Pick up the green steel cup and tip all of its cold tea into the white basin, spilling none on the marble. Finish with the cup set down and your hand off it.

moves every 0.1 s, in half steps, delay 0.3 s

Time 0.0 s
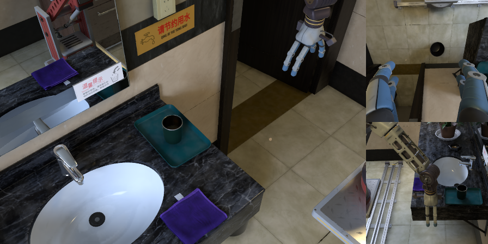C548 R603724515501600500423500437126t518426647i518574647m482574647r482426647e624598447

hold
R497500499500502500500
R491502497503506501500
R481506493504516502500
R471510488508524505500
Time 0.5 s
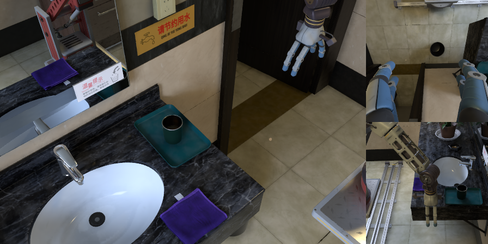C548 R603724515501600500423500437126t518426647i518574647m482574647r482426647e624598447

R456516483510536508500
R443520478512546511500
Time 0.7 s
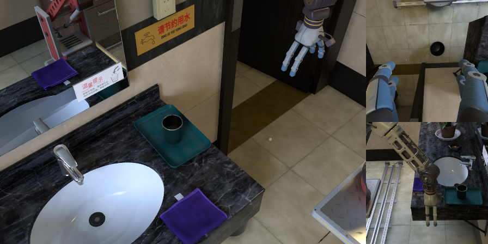C548 R602724514500600501421501439126t518426647i518574647m482574647r482426647e624598447

R430526474511556514500
R421528470512564518500
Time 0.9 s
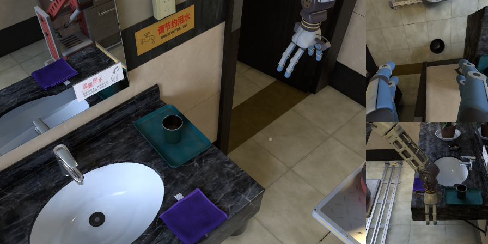C548 R599726513499600503415501447126t518426647i518574647m482574647r482426647e623598446

R413532465512570523500
R411532465511574528500
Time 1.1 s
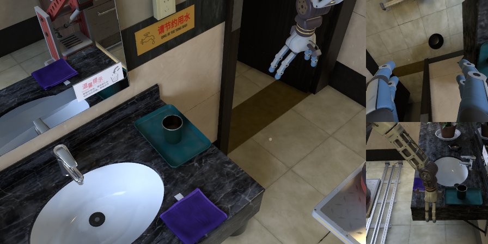C548 R592728511496600508407499463126t518426647i518574647m482574647r482426647e621598445

R408532464507574533500
R409532466505572537500
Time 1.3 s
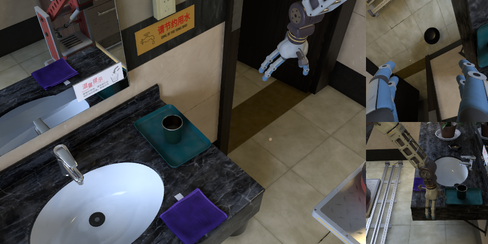C548 R584731508492599514401494485126t518426647i518574647m482574647r482426647e618598444

R418528469501564535500
R433524474499552532500
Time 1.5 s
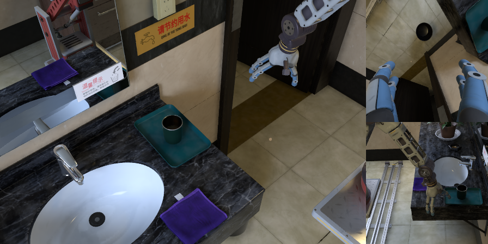C548 R575734505487597521402484510126t518426647i518574647m482574647r482426647e613598442

R443520478497546528500
R445520478496542527500
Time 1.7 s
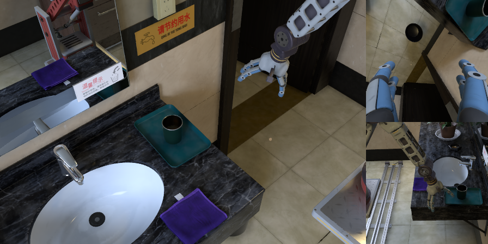C548 R565737502481594527410472533126t518426647i518574647m482574647r482426647e609599442

R443518478494540528500
R443518478495538529500
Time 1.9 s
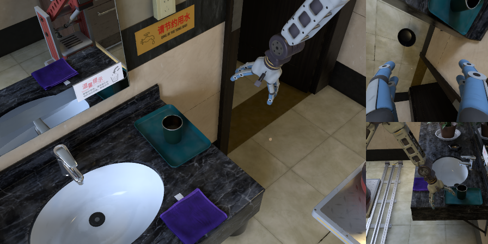C548 R559740499476592530420463548126t518426647i518574647m482574647r482426647e605601442

R440520477493540533500
R430526474489548538500
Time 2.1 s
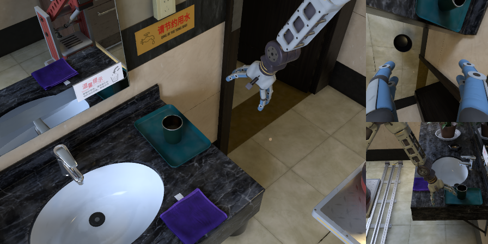C548 R554742498473590533432458560126t518426647i518574647m482574647r482426647e602602442

R418530469485556548500
R411534465480560554500
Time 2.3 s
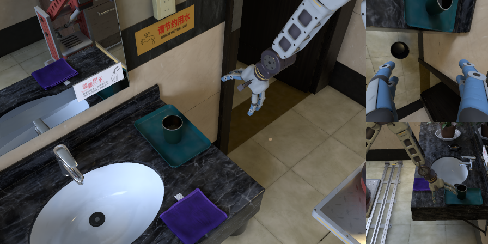C548 R548744495468588535446452569126t518426647i518574647m482574647r482426647e598604441

R411534465476560558500
R412532467473558561500
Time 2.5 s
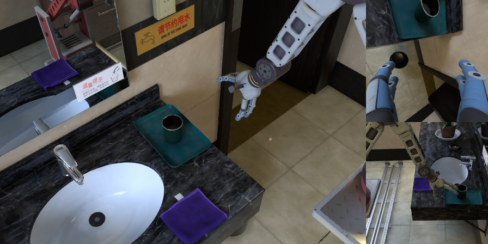C548 R540746493462585538466449579126t518426647i518574647m482574647r482426647e594606442

R413532468470554560500
R419530471469548556500
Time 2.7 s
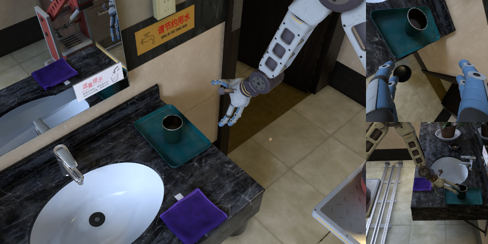C548 R530750489455579541494451587126t518426647i518574647m482574647r482426647e587610441

R430528474473540551500
R444520479478530543500
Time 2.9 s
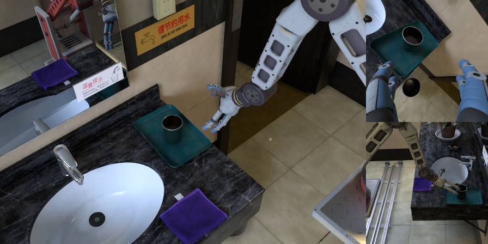C548 R521753486448573544521461590126t518426647i518574647m482574647r482426647e580616441

R456518483481522534500
R469510489485516524500
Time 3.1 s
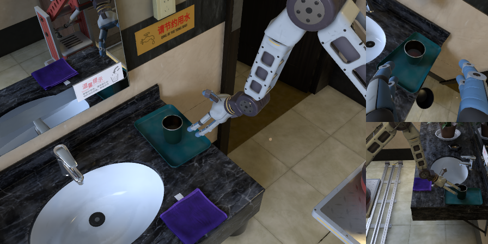C548 R513755483442567545542477588126t518426647i518574647m482574647r482426647e573621440

R481508493491510515500
R493504497495504508500
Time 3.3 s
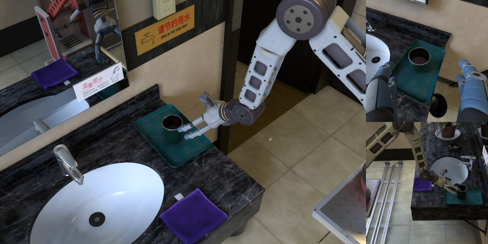C548 R507757481437562547553490584126t518426647i518574647m482574647r482426647e568626440

R497502499
hold
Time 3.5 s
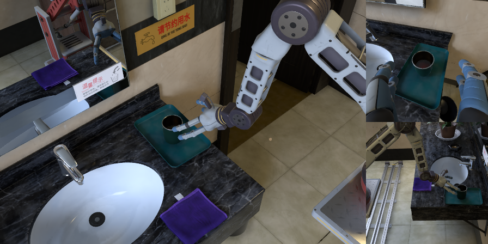C548 R504758480435560547557498582126t518426647i518574647m482574647r482426647e565629439

hold
hold
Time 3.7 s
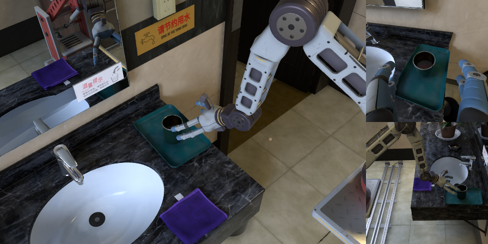C548 R504759480434559547558500581126t518426647i518574647m482574647r482426647e564630439

R496506500501500502500t500503500i500497500m500497500r500503500
R491516501502500503500t500507500i500494500m500494500r500506500
R483532504504500507500t500509500i500491500m500491500r500509500
R477546508508500509500t500510500i500490500m500490500r500510500
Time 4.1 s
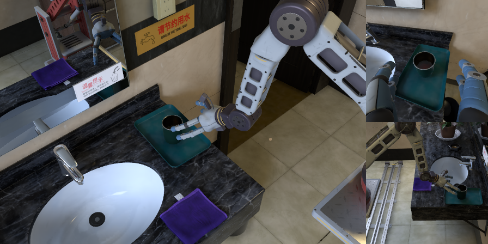C548 R504759480434559547558500581126t518426647i518574647m482574647r482426647e564630439

R468562516510500512500t500509500i500491500m500491500r500509500
R464570521511500517500t500504502i500490502m500490502r500510502
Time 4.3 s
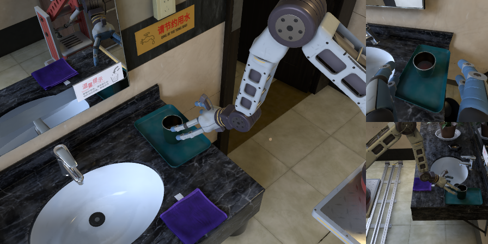C548 R503760480433558547558500581125t518429647i518570647m482570647r482430647e563632439

R461570525512500518500t500494500i500501500m500501500r500499500
R464562526513500516500t500496499i500499499m500499499r500501499
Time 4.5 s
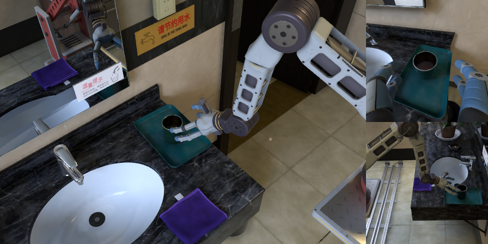C548 R501764481432555549558500581112t518436647i518564647m482564647r482436647e560637441

R469548522511500514500t500502499
R476534518509500513500t500506499
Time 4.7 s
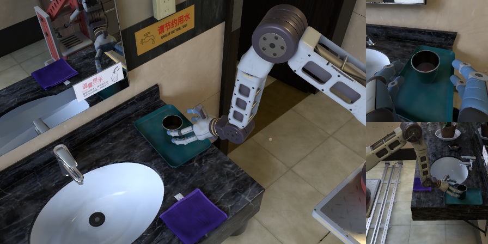C548 R497771483429549551558500581103t518441647i518559647m482559647r482441647e555647443

R483518511507500510500t500514501i500484501m500484501r500516501
R490506507504500507500t500502500i500501500m500501500r500499500
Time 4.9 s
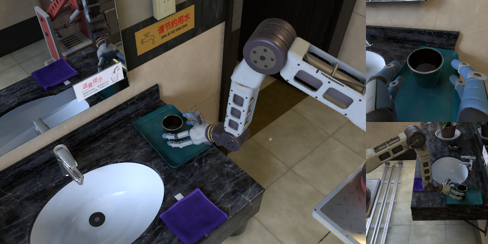C548 R493777486426543553558500581108t518436647i518559647m482559647r482441648e552657445

R495500503i500503500m500503500r500497500
hold
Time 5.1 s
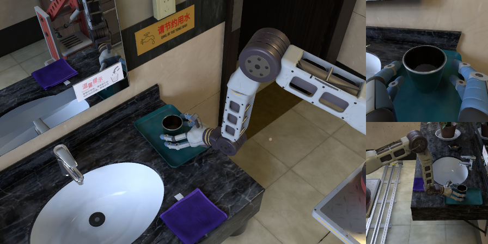C548 R490781488425537554558500581102t518440647i518558647m482558647r482442647e550664446

hold
hold
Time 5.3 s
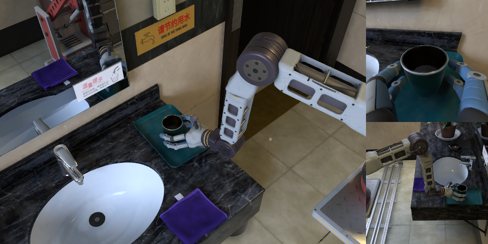C548 R489782489424534555558500581088t518447647i518550647m482550647r482450647e550667446

Rt500505500i500497500m500497500r500503500
Rt500508500i500494500m500494500r500506500
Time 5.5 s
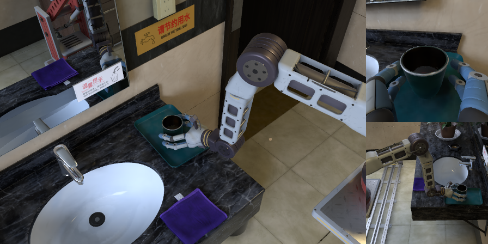C548 R489782489424534555558500581099t518442647i518557647m482557647r482443647e550667446

Rt500511500i500490500m500490500r500510500
Rt500509500i500489500m500489500r500511500
Ri500489500m500489500r500511500
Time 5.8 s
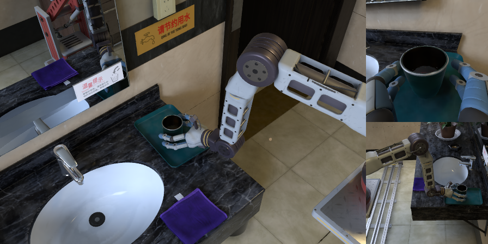C548 R489782489424534555558500581099t518443647i518557647m482557647r482443647e550667446

Rt500504500i500489500m500489500r500511500
Rt500504500i500489500m500489500r500511500
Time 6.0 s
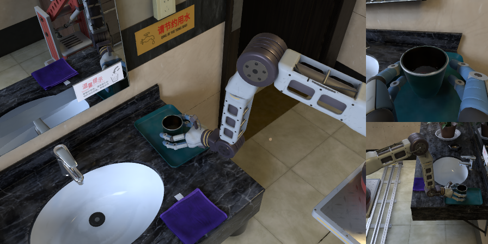C548 R489782489424534555558500581087t518450647i518552647m482552647r482448647e550667446

Rt500506500i500495500m500495500r500498500
Rt500507500i500501500m500501500
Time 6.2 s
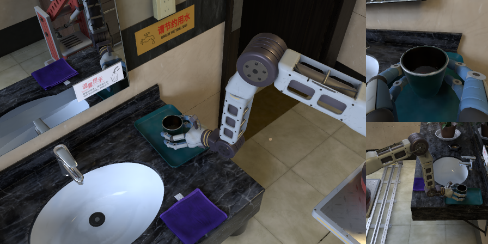C548 R489782489424534555558500581075t518454647i518545647m482545647r482455647e550667446

Rt500504499i500491499m500491499r500510499
Rt500517497i500472494m500472494r500530494
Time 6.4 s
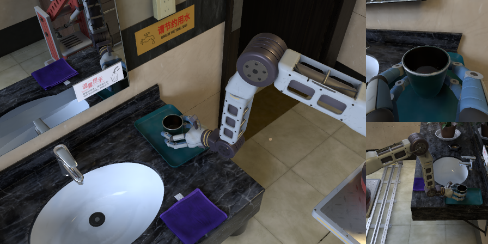C548 R489782489424534555558500581068t518456647i518540647m482540647r482459647e550667446

Rt500529493i500455485m500455485r500545486
Rt500533491i500452481m500452481r500548483
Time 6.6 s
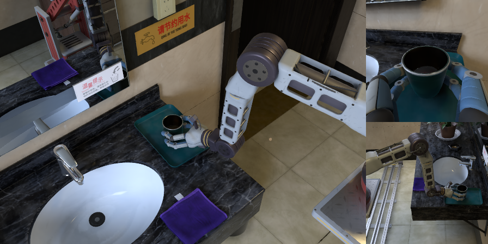C548 R489782489424534555558500581066t518458647i518540647m482540647r482456647e550667446

hold
Ri500454482
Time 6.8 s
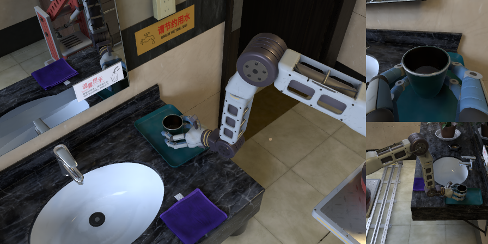C548 R489782489424534555558500581064t518459647i518539647m482539647r482459647e550667446

hold
hold
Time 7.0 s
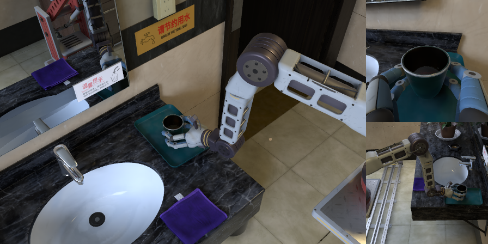C548 R489782489424534555558500581062t518460646i518537647m482538647r482460646e550667446

R500494500
R500488500
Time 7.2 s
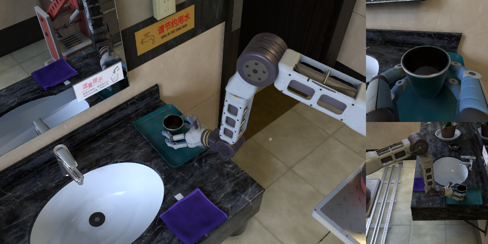C548 R489782489424534555558500581062t518460646i518537647m482538646r482460646e550667446

R500474500
R499464498
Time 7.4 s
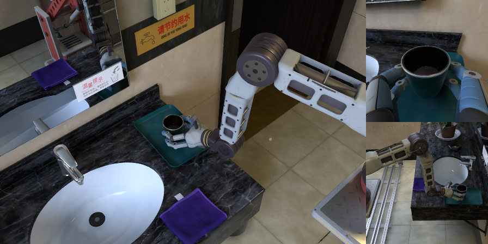C548 R489782489424534555558500581062t518460646i518537647m482538646r482460646e550667446

R496454493
R490450488500502500500
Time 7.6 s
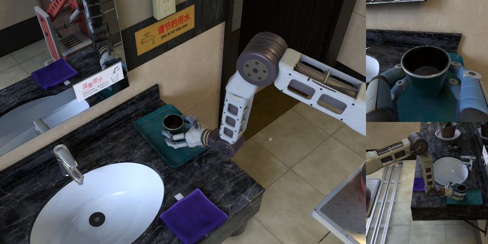C548 R489781489424534555558500581062t518460646i518537647m482538646r482460646e550666446

R482456476500504500500
R473468462500506500500
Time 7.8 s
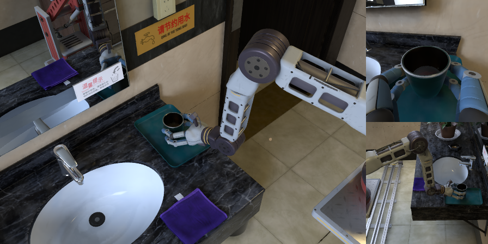C548 R489778489424534555558500581062t518460646i518537647m482538646r482460646e551663446

R464482447500508500500
R453492435500510500500
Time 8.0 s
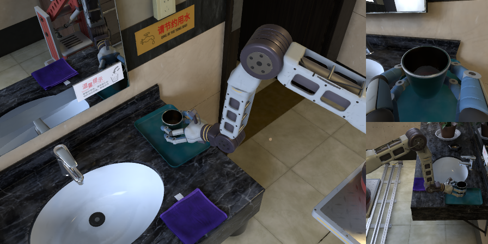C548 R488773488424534555558500581062t518460646i518537647m482538646r482460646e551658444

R444496424500512500500
R440498418500512500500
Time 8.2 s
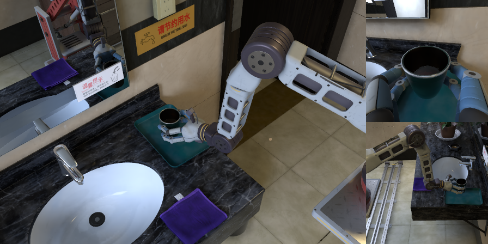C548 R485769484425534556560500580062t518460646i518537647m482538646r482460646e550655440

R439498413500512500500
R439500413500514500500
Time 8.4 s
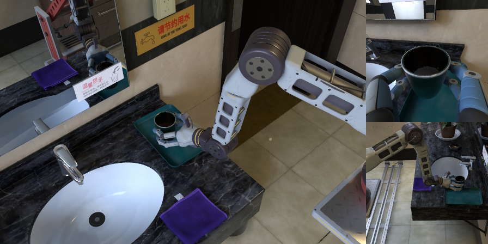C548 R481768478427534559563500578061t518460646i518537647m482538646r482460646e547655433

R439500413500514500500
R437500414500512500500
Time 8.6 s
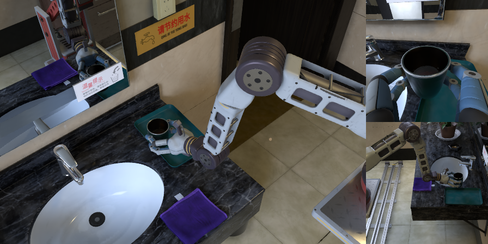C548 R475768470429534562566500575061t518460646i518537647m482538646r482460646e544656423

R437502414500512500500
R437504414500512500500
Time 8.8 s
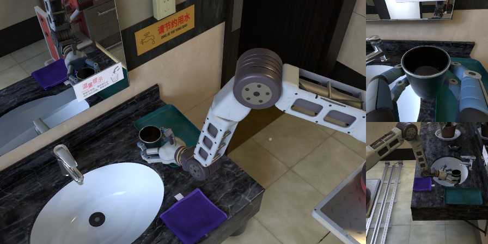C548 R468768462432534565569500572061t518460646i518537647m482538646r482460646e541657414

R439510413500512500500
R440514415500512500500
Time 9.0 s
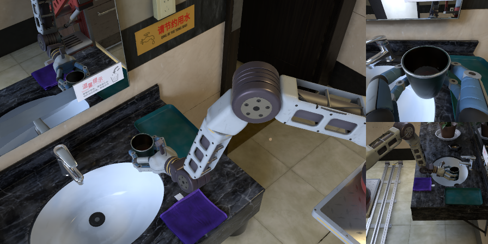C548 R462768453435534568573500569061t518460646i518537647m482538646r482460646e539659406

R443520420500512500500
R449522428498510501500
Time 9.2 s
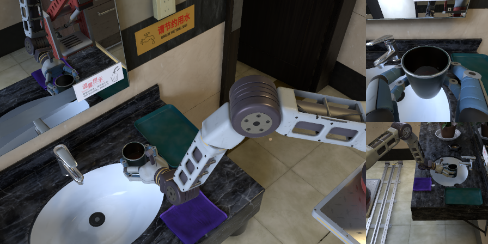C548 R456769445438534571576500566061t518460646i518537647m482538646r482460646e538663398

R458522442498508501500
R465518453500506500500
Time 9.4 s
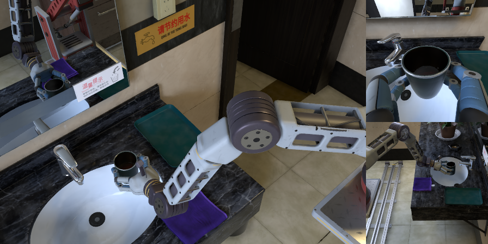C548 R450770436442534574578500562061t518460646i518537647m482538646r482460646e537669391

R477512467500504500500
R487508480
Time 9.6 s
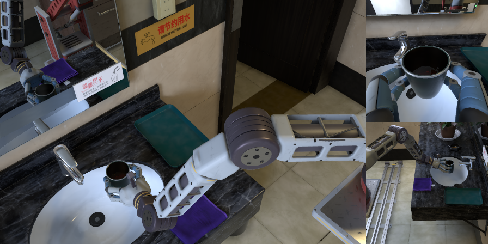C548 R444772429445534576581500559061t518460646i518537647m482538646r482460646e536675386

R495502492
hold
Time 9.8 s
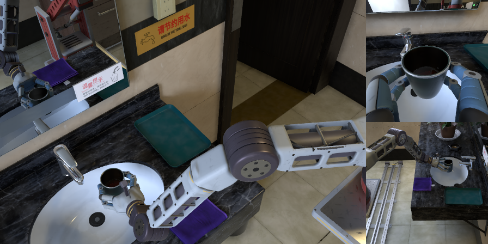C548 R441774424447534577582500557061t518460646i518537647m482538646r482460646e536681382

hold
hold
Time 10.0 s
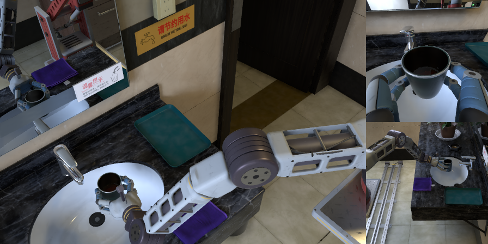C548 R439775421447534578583500556061t518460646i518537647m482538646r482460646e536684381

R498498501500498493500
R498498501502496484500
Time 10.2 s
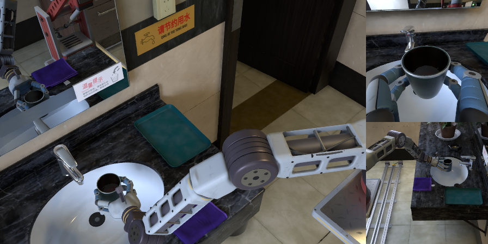C548 R439775421447534578583500556061t518460646i518537647m482538646r482460646e536685381

R498498501501490473500
R500498500502486463500
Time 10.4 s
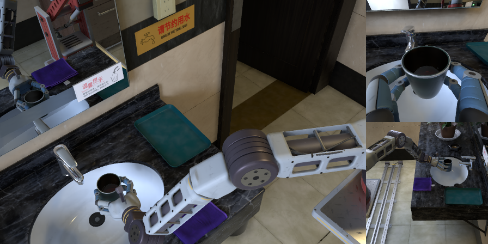C548 R439775421447534578583500556061t518460646i518537647m482538646r482460646e536684381

R501494502505482456500
R500498500507478452500
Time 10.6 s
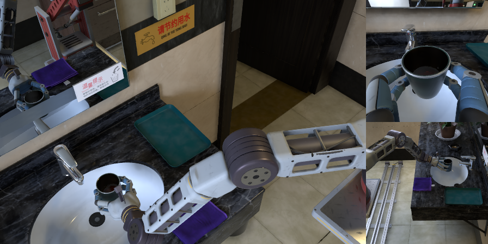C548 R438775421448536577582496557061t518460646i518537647m482538646r482460646e536684381

R498496501509474451500
R498498501512472452500
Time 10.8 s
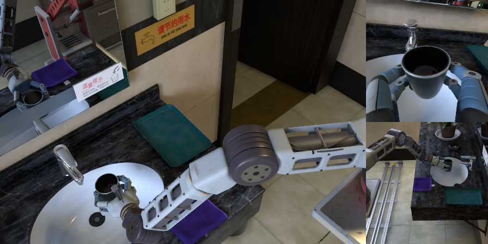C548 R439775421449542575578486561061t518460646i518537647m482538646r482460646e536681382

R500496500513470454500
R500498500516468454500
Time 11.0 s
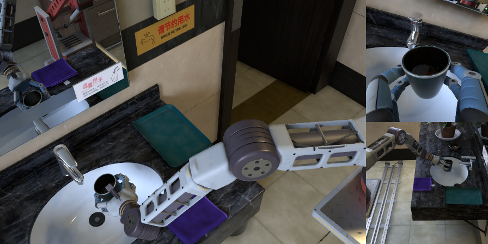C548 R439775421451549573570472566061t518460646i518537647m482538646r482460646e536678383

R501498502518468458500
R501500502520468461500
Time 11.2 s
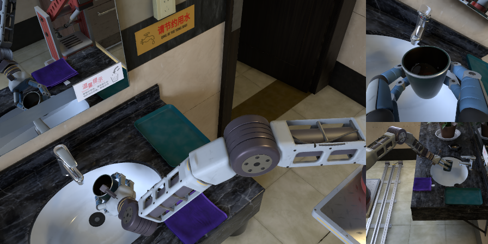C548 R439775421453554570557458571061t518460646i518537647m482538646r482460646e536676384

R500498500519472466500t500534490i500452480m500452480r500549481
R499498498517474470500
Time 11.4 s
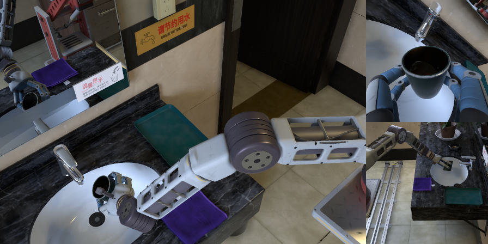C548 R439775421454558568541447574061t518460646i518537647m482538646r482460646e536674385

R500500500519476474500
R500498500520476475500
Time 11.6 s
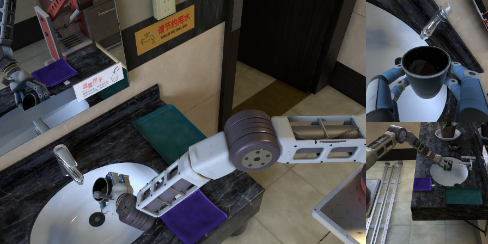C548 R439776421455560567525437573061t518460646i518537647m482538646r482460646e536674385

R500500500520478475500
R500498500520478475500
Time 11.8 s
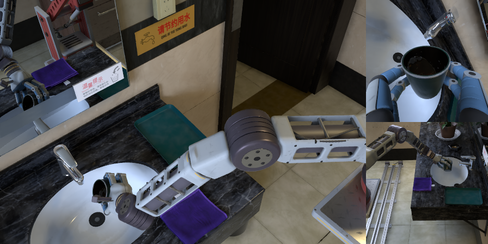C548 R439776421455560566511430571061t519460646i518537647m482538646r482460646e536674385

R502500499523478476500
R502500499524478478500
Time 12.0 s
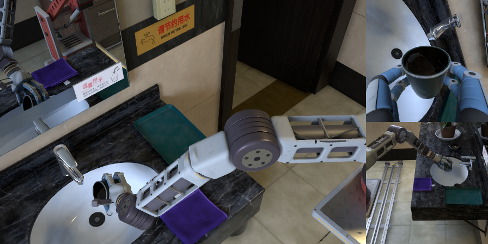C548 R439776421455560567499425566061t519460646i518537647m482538646r482460646e536674385

R499500498525478479500
R500500500525478479500i500453481m500452481r500549482
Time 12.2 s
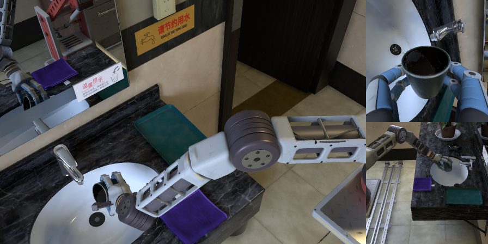C548 R439775421455559567487421560061t519460646i518537647m482538646r482460646e536674385

R502500499527480480500
R502500499530480480500
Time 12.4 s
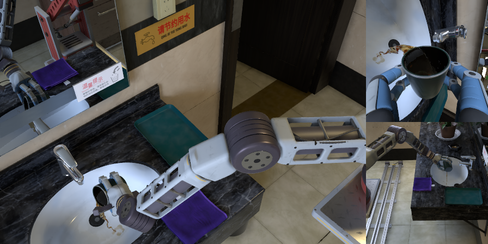C548 R439775421454557568476418552061t519460646i518537647m482538646r482460646e536675385

R501502497530480480500
R500500500532480479500
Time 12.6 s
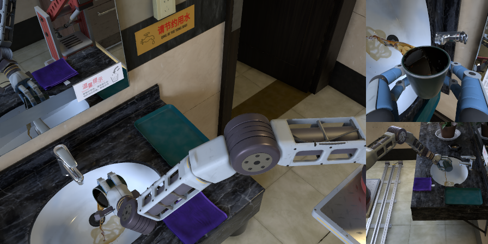C548 R438775421453554570466416543061t519460646i518537647m482538646r482460646e536676384

R502502499536482479500
R502504499539484479500
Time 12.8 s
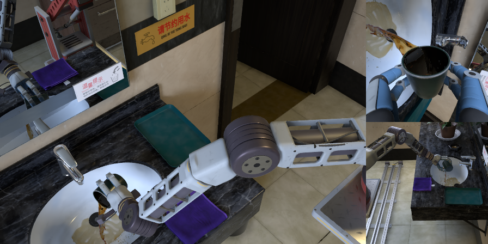C548 R439775421452550572458415531061t519460646i518537647m482538646r482460646e536677383

R501502497532488487500
R500500500522492490500
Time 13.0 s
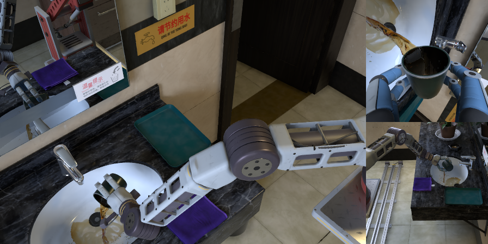C548 R439775421450546574450416519061t519460646i518537647m482538646r482460646e536679382

R500498500513494494500
R500502500509496496500
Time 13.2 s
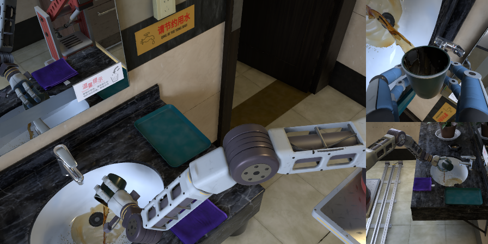C548 R439775421449539576443418504061t519460646i518537647m482538646r482460646e536682381

hold
hold
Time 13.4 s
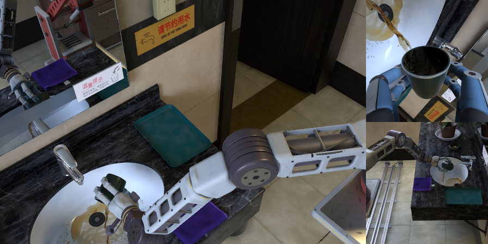C548 R439775421448535578440420495061t519460646i518537647m482538646r482460646e536684381

R500498500
hold
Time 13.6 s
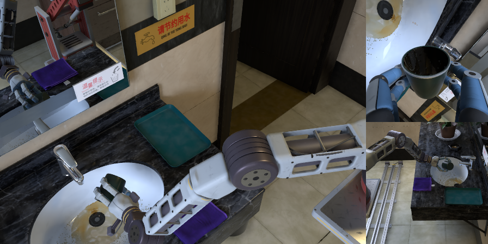C548 R439775421447533578439422491061t519460646i518537647m482538646r482460646e536685380

hold
hold
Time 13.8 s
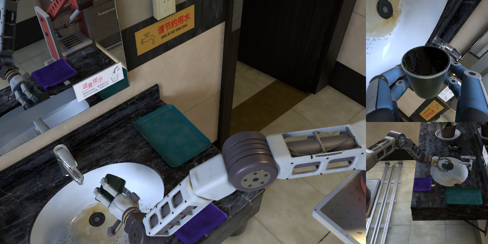C548 R439776421447532578439422491061t519460646i518537647m482538646r482460646e536686380

hold
R500500500497504507500
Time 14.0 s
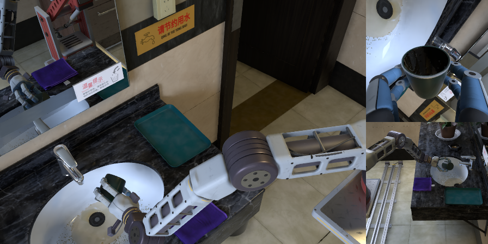C548 R439775421447532578439422491061t519460646i518537647m482538646r482460646e536686380

R500500500491508515500
R500500500480512527500
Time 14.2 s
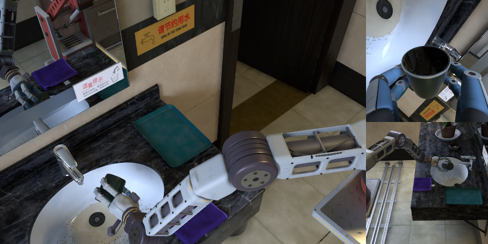C548 R439775421447532578439422491061t519460646i518537647m482538646r482460646e536686380

R500498500473516539500
R500498500468520549500
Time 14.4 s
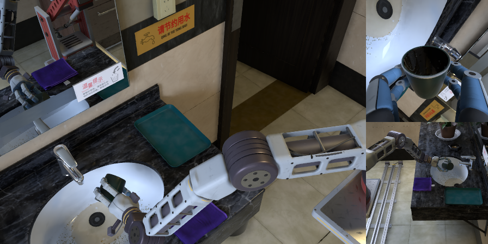C548 R439775421447532579440421492061t519460646i518537647m482538646r482460646e536686380

R500500500462522555500
R500498500460524559500
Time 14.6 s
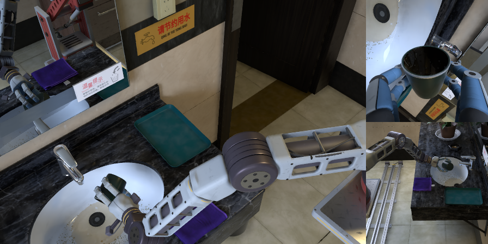C548 R439776421448532579447415499061t519460646i518537647m482538646r482460646e536686380

R500498500460524559500
R500502500461524558500
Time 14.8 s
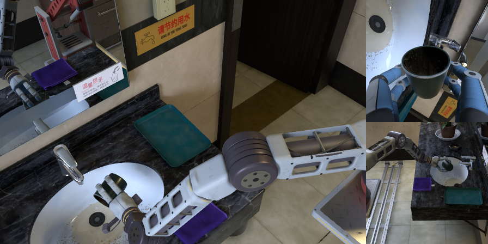C548 R439776421448532579462408512061t519460646i518537647m482538646r482460646e536686380

R500500500464522554500
R500500500468520549500
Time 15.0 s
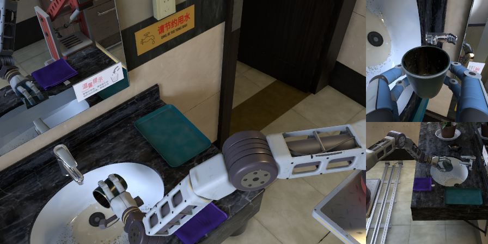C548 R439775421447533578483405528061t519460646i518537647m482538646r482460646e536686380

R500498500472518545500
R505498504476514537500
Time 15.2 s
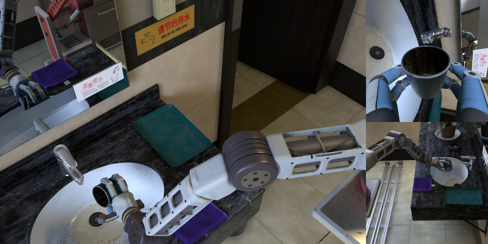C548 R439775421447532578505409541061t519460646i518537647m482538646r482460646e536686380

R510494512479510530500
R519488526480508527500
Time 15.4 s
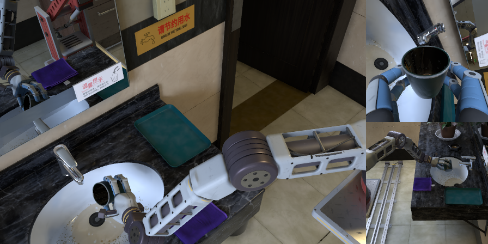C548 R439775421447532579524417550061t519460646i518537647m482538646r482460646e536686380

R527484538480506525500
R536478553480504525500
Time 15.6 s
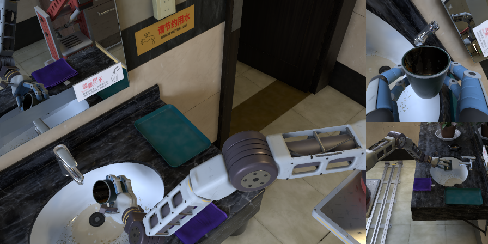C548 R439775421447532579538426556061t519460646i518537647m482538646r482460646e536686380

R546476563480502525500
R554476577480500525500
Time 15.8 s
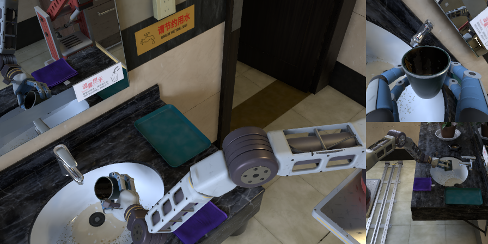C548 R441774424446532578546434559061t519460646i518537647m482538646r482460646e536682382

R560480582480500525500
R563486586480500525500
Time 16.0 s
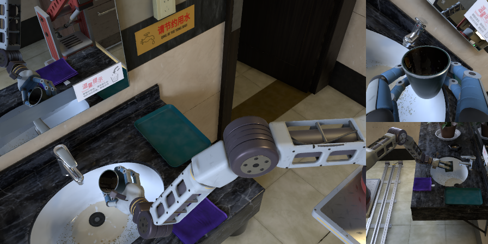C548 R444772428444533576552443563061t519460646i518537647m482538646r482460646e536676385

R563492586479498523500
R561496587477498524500
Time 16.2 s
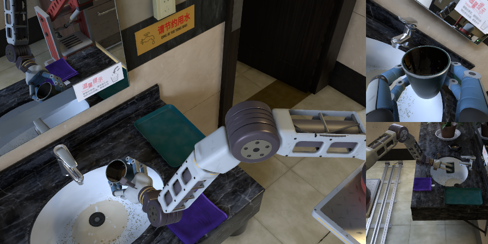C548 R449770436441533574557452567061t519460646i518537647m482538646r482460646e537669391

R561498587477500524500
R561500587478500521500
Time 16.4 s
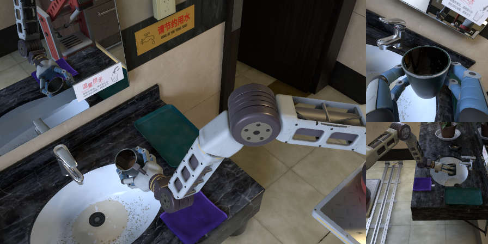C548 R456768444438533572561462570061t519460646i518537647m482538646r482460646e538664398

R563500586480498517500
R563500586484496515500
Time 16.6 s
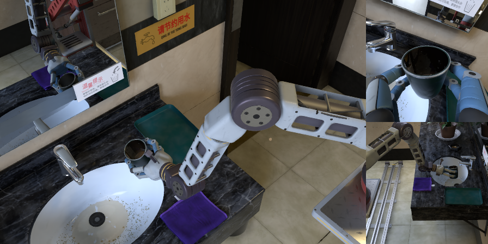C548 R462768453435533568563473573061t519460646i518537647m482538646r482460646e539660406

R562498584484494513500
R559500581489492509500
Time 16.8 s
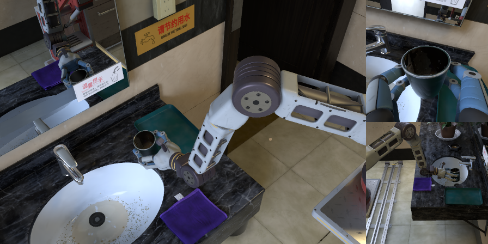C548 R468768461432533566564484575061t519460646i518537647m482538646r482460646e541658414

R552500573493492507500
R542506558497494502500
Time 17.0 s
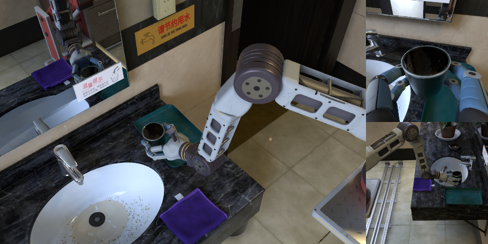C548 R475768470430533563564492576061t519460646i518537647m482538646r482460646e544656423

R533508548498494501500
R522518531
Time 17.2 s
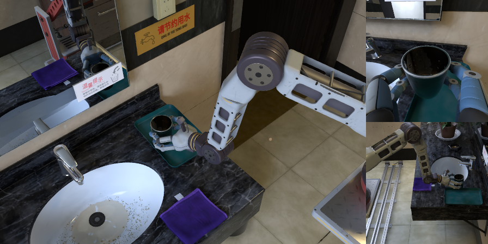C548 R481768478427534559562498578061t519460646i518537646m482538646r482460646e547655432

R514528522500498500500
R505536508
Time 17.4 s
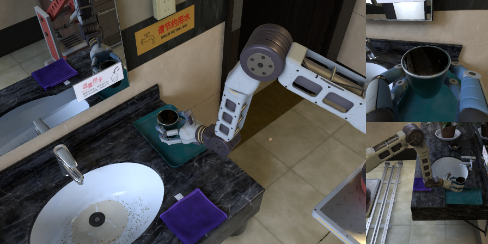C548 R485768484425534557560500580061t519460646i518537646m482538646r482460646e550655439

R502538503
R499538498
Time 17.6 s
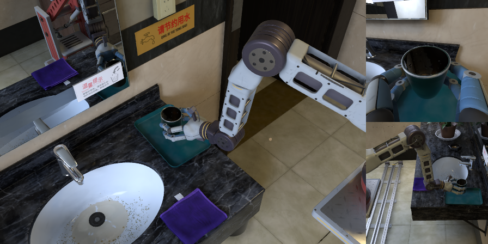C548 R488770488424534555559500581061t519460646i518537647m482538646r482460646e552656444

R500534500
R502528499
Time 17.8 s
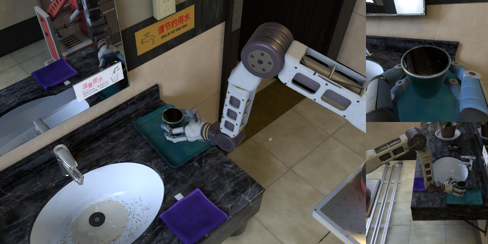C548 R489773489424534555559500581061t519460646i518537646m482538646r482460646e552659445

R500518500
R500510500
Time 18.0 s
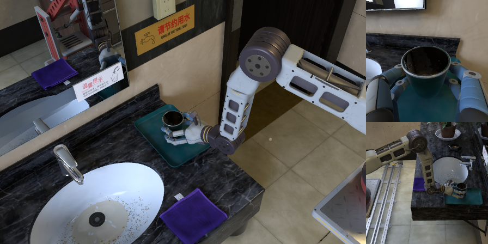C548 R488777489424534555559500581061t519460646i518537647m482538646r482460646e551663446

R500504500
hold
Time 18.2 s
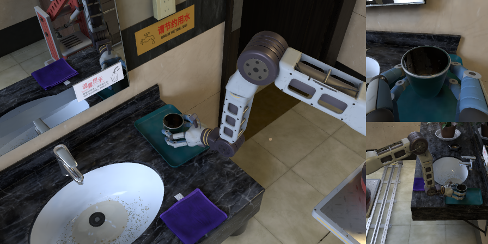C548 R489780489424534555559500581061t519460646i518537647m482538646r482460646e550666446

hold
Rt500517497i500474494m500474494r500526495
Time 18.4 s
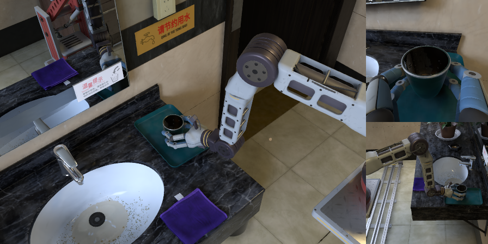C548 R489782489424534555559500581061t519460646i518537647m482538646r482460646e550667446

Rt500499500i500499500m500499500r500500501
Ri500501500m500501500r500499500
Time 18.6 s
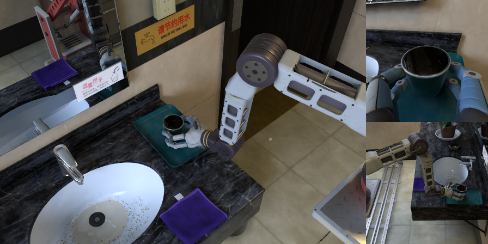C548 R489782489424534555559500581061t519460646i518537647m482538646r482460646e550667446

R500502500500498500500
Rt500501500
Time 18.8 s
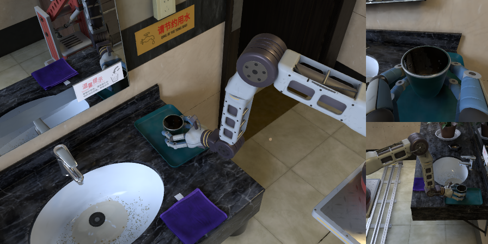C548 R489782489424534555559500581062t519460646i518538647m482538647r482460646e550667446

Rt500499500i500499500m500500501r500499500
Rt500496500i500504500m500504500r500496500
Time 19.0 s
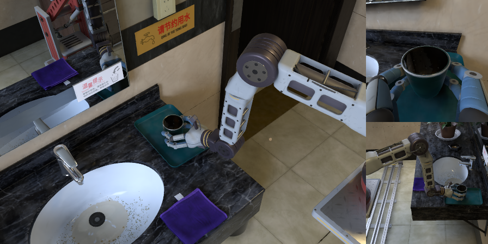C548 R489782489424534555559500581066t519458646i518539647m482540647r482458647e550667446

Rt500492500i500510500m500510500r500492500
Rt500490500i500514500m500512500r500490500
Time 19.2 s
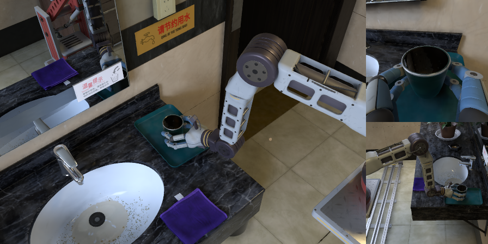C548 R489782489423534555558500581067t519458646i518540647m482540647r482458647e550667446

Rt500489500i500513500m500512500r500489500
Rt500491501i500510500m500510500r500491500
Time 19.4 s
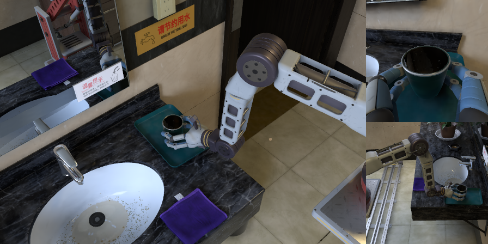C548 R489782489423534555558500581069t519456646i518541647m482541647r482457647e550667446

Rt500495500
hold
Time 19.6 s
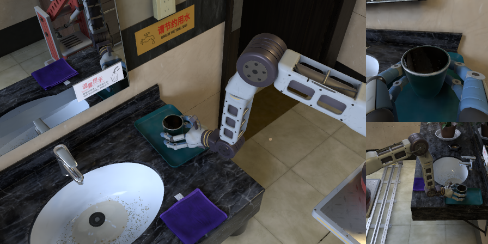C548 R489782489423534555558500581082t519450646i518548647m482548647r482451647e550667446

hold
hold
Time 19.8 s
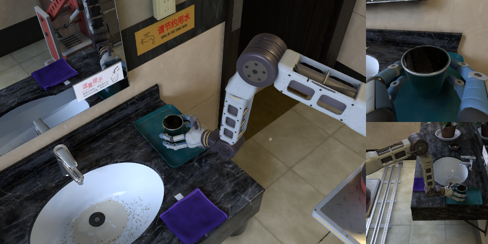C548 R489782489423534555558500581096t519444647i518555647m482555647r482445647e550667446

hold
R502494499499500498500
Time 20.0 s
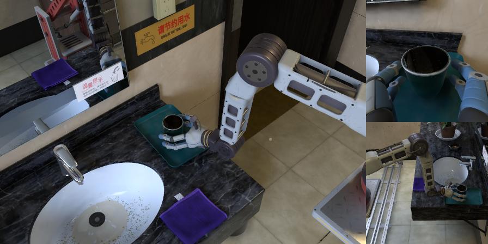C548 R489782489423534555558500581100t519442647i518558647m482558647r482443647e550667446

R507486496498500497500
R513472491496500493500
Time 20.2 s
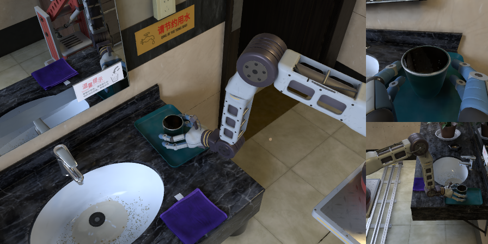C548 R489782489423534555558500581100t519442646i518558647m482558647r482442647e550667446

R522456483493500490500
R531436478490500488500
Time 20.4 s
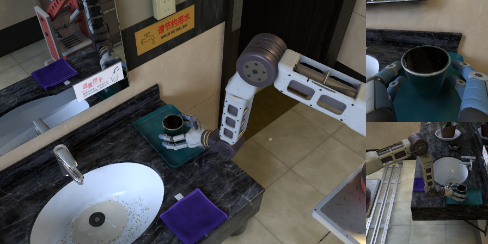C548 R489782489423534555558500581100t519442646i518558647m482558647r482442647e550667446

R538422473487500484500
R541414471486500483500
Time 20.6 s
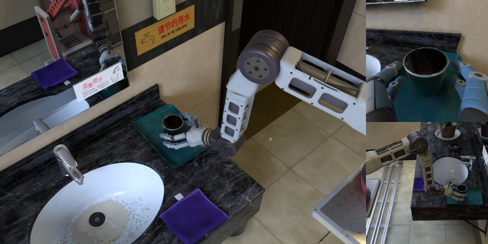C548 R490779488424537554558500581100t519442646i518558647m482558647r482442647e551663446

R543412470488500482500
R539418472488500482500
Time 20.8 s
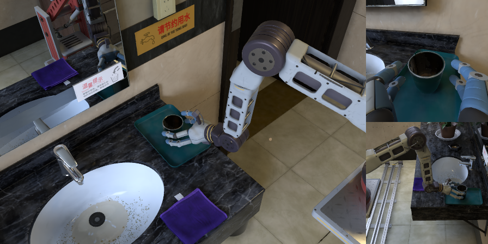C548 R493773486426541553558500582100t519442646i518558647m482558647r482442647e553654444

R534428476489500483500
R526444481491500487500
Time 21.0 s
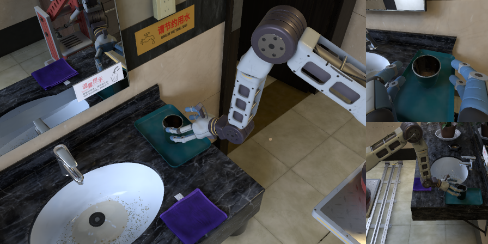C548 R497765483428548551558500582100t519442646i518558647m482558647r482442647e557642442

R518464488495500492500
R510482493497502495500
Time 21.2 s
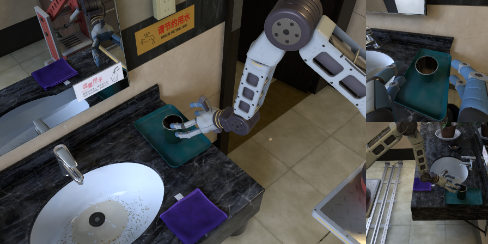C548 R502757480432554549558500582100t519442646i518558647m482558647r482442647e563630438

R503492498
hold
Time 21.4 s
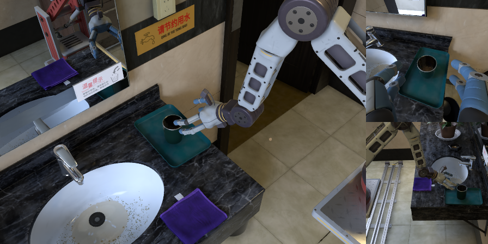C548 R505750477434559547558500582100t519442646i518558647m482558647r482442647e568623435

hold
hold
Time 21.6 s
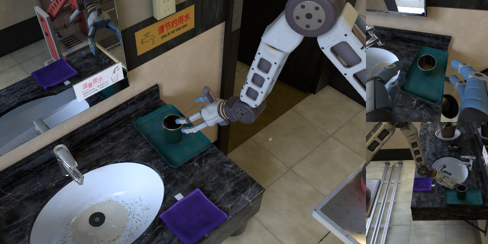C548 R506748477436561546558500581100t519442646i518558647m482558647r482442647e570620434

hold
hold
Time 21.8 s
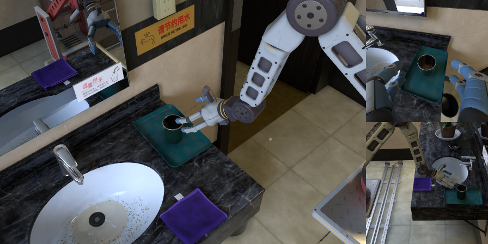C548 R506748477436561546559500581100t519442646i518558647m482558647r482442647e571619433

hold
hold
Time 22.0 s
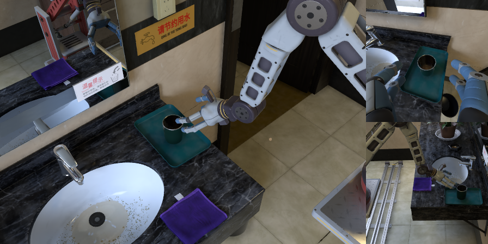C548 R506748477436561546559500581100t519442646i518558647m482558647r482442647e571619433

hold
hold
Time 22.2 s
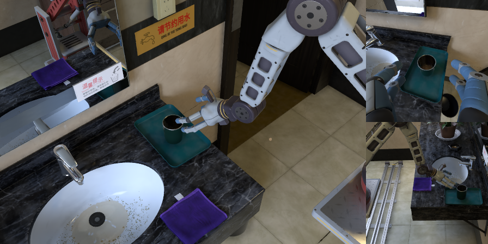C548 R506748477436561546559500581100t519442646i518558647m482558647r482442647e571619433

hold
hold
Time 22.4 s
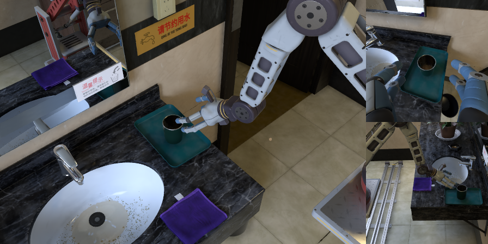C548 R506748477436561546559500581100t519442646i518558647m482558647r482442647e571619433

hold
hold
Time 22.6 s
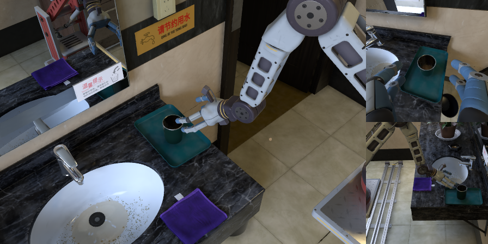C548 R506748477436561546559500581100t519442646i518558647m482558647r482442647e571619433

hold
hold
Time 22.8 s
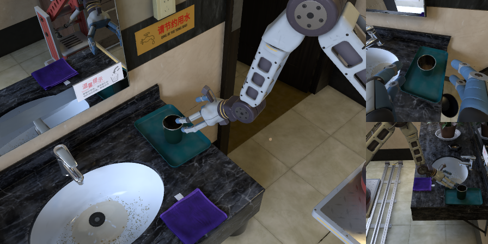C548 R506748477436561546559500581100t519442646i518558647m482558647r482442647e571619433

hold
hold
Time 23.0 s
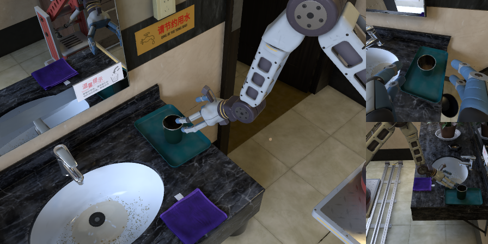C548 R506748477436561546559500581100t519442646i518558647m482558647r482442647e571619433

done
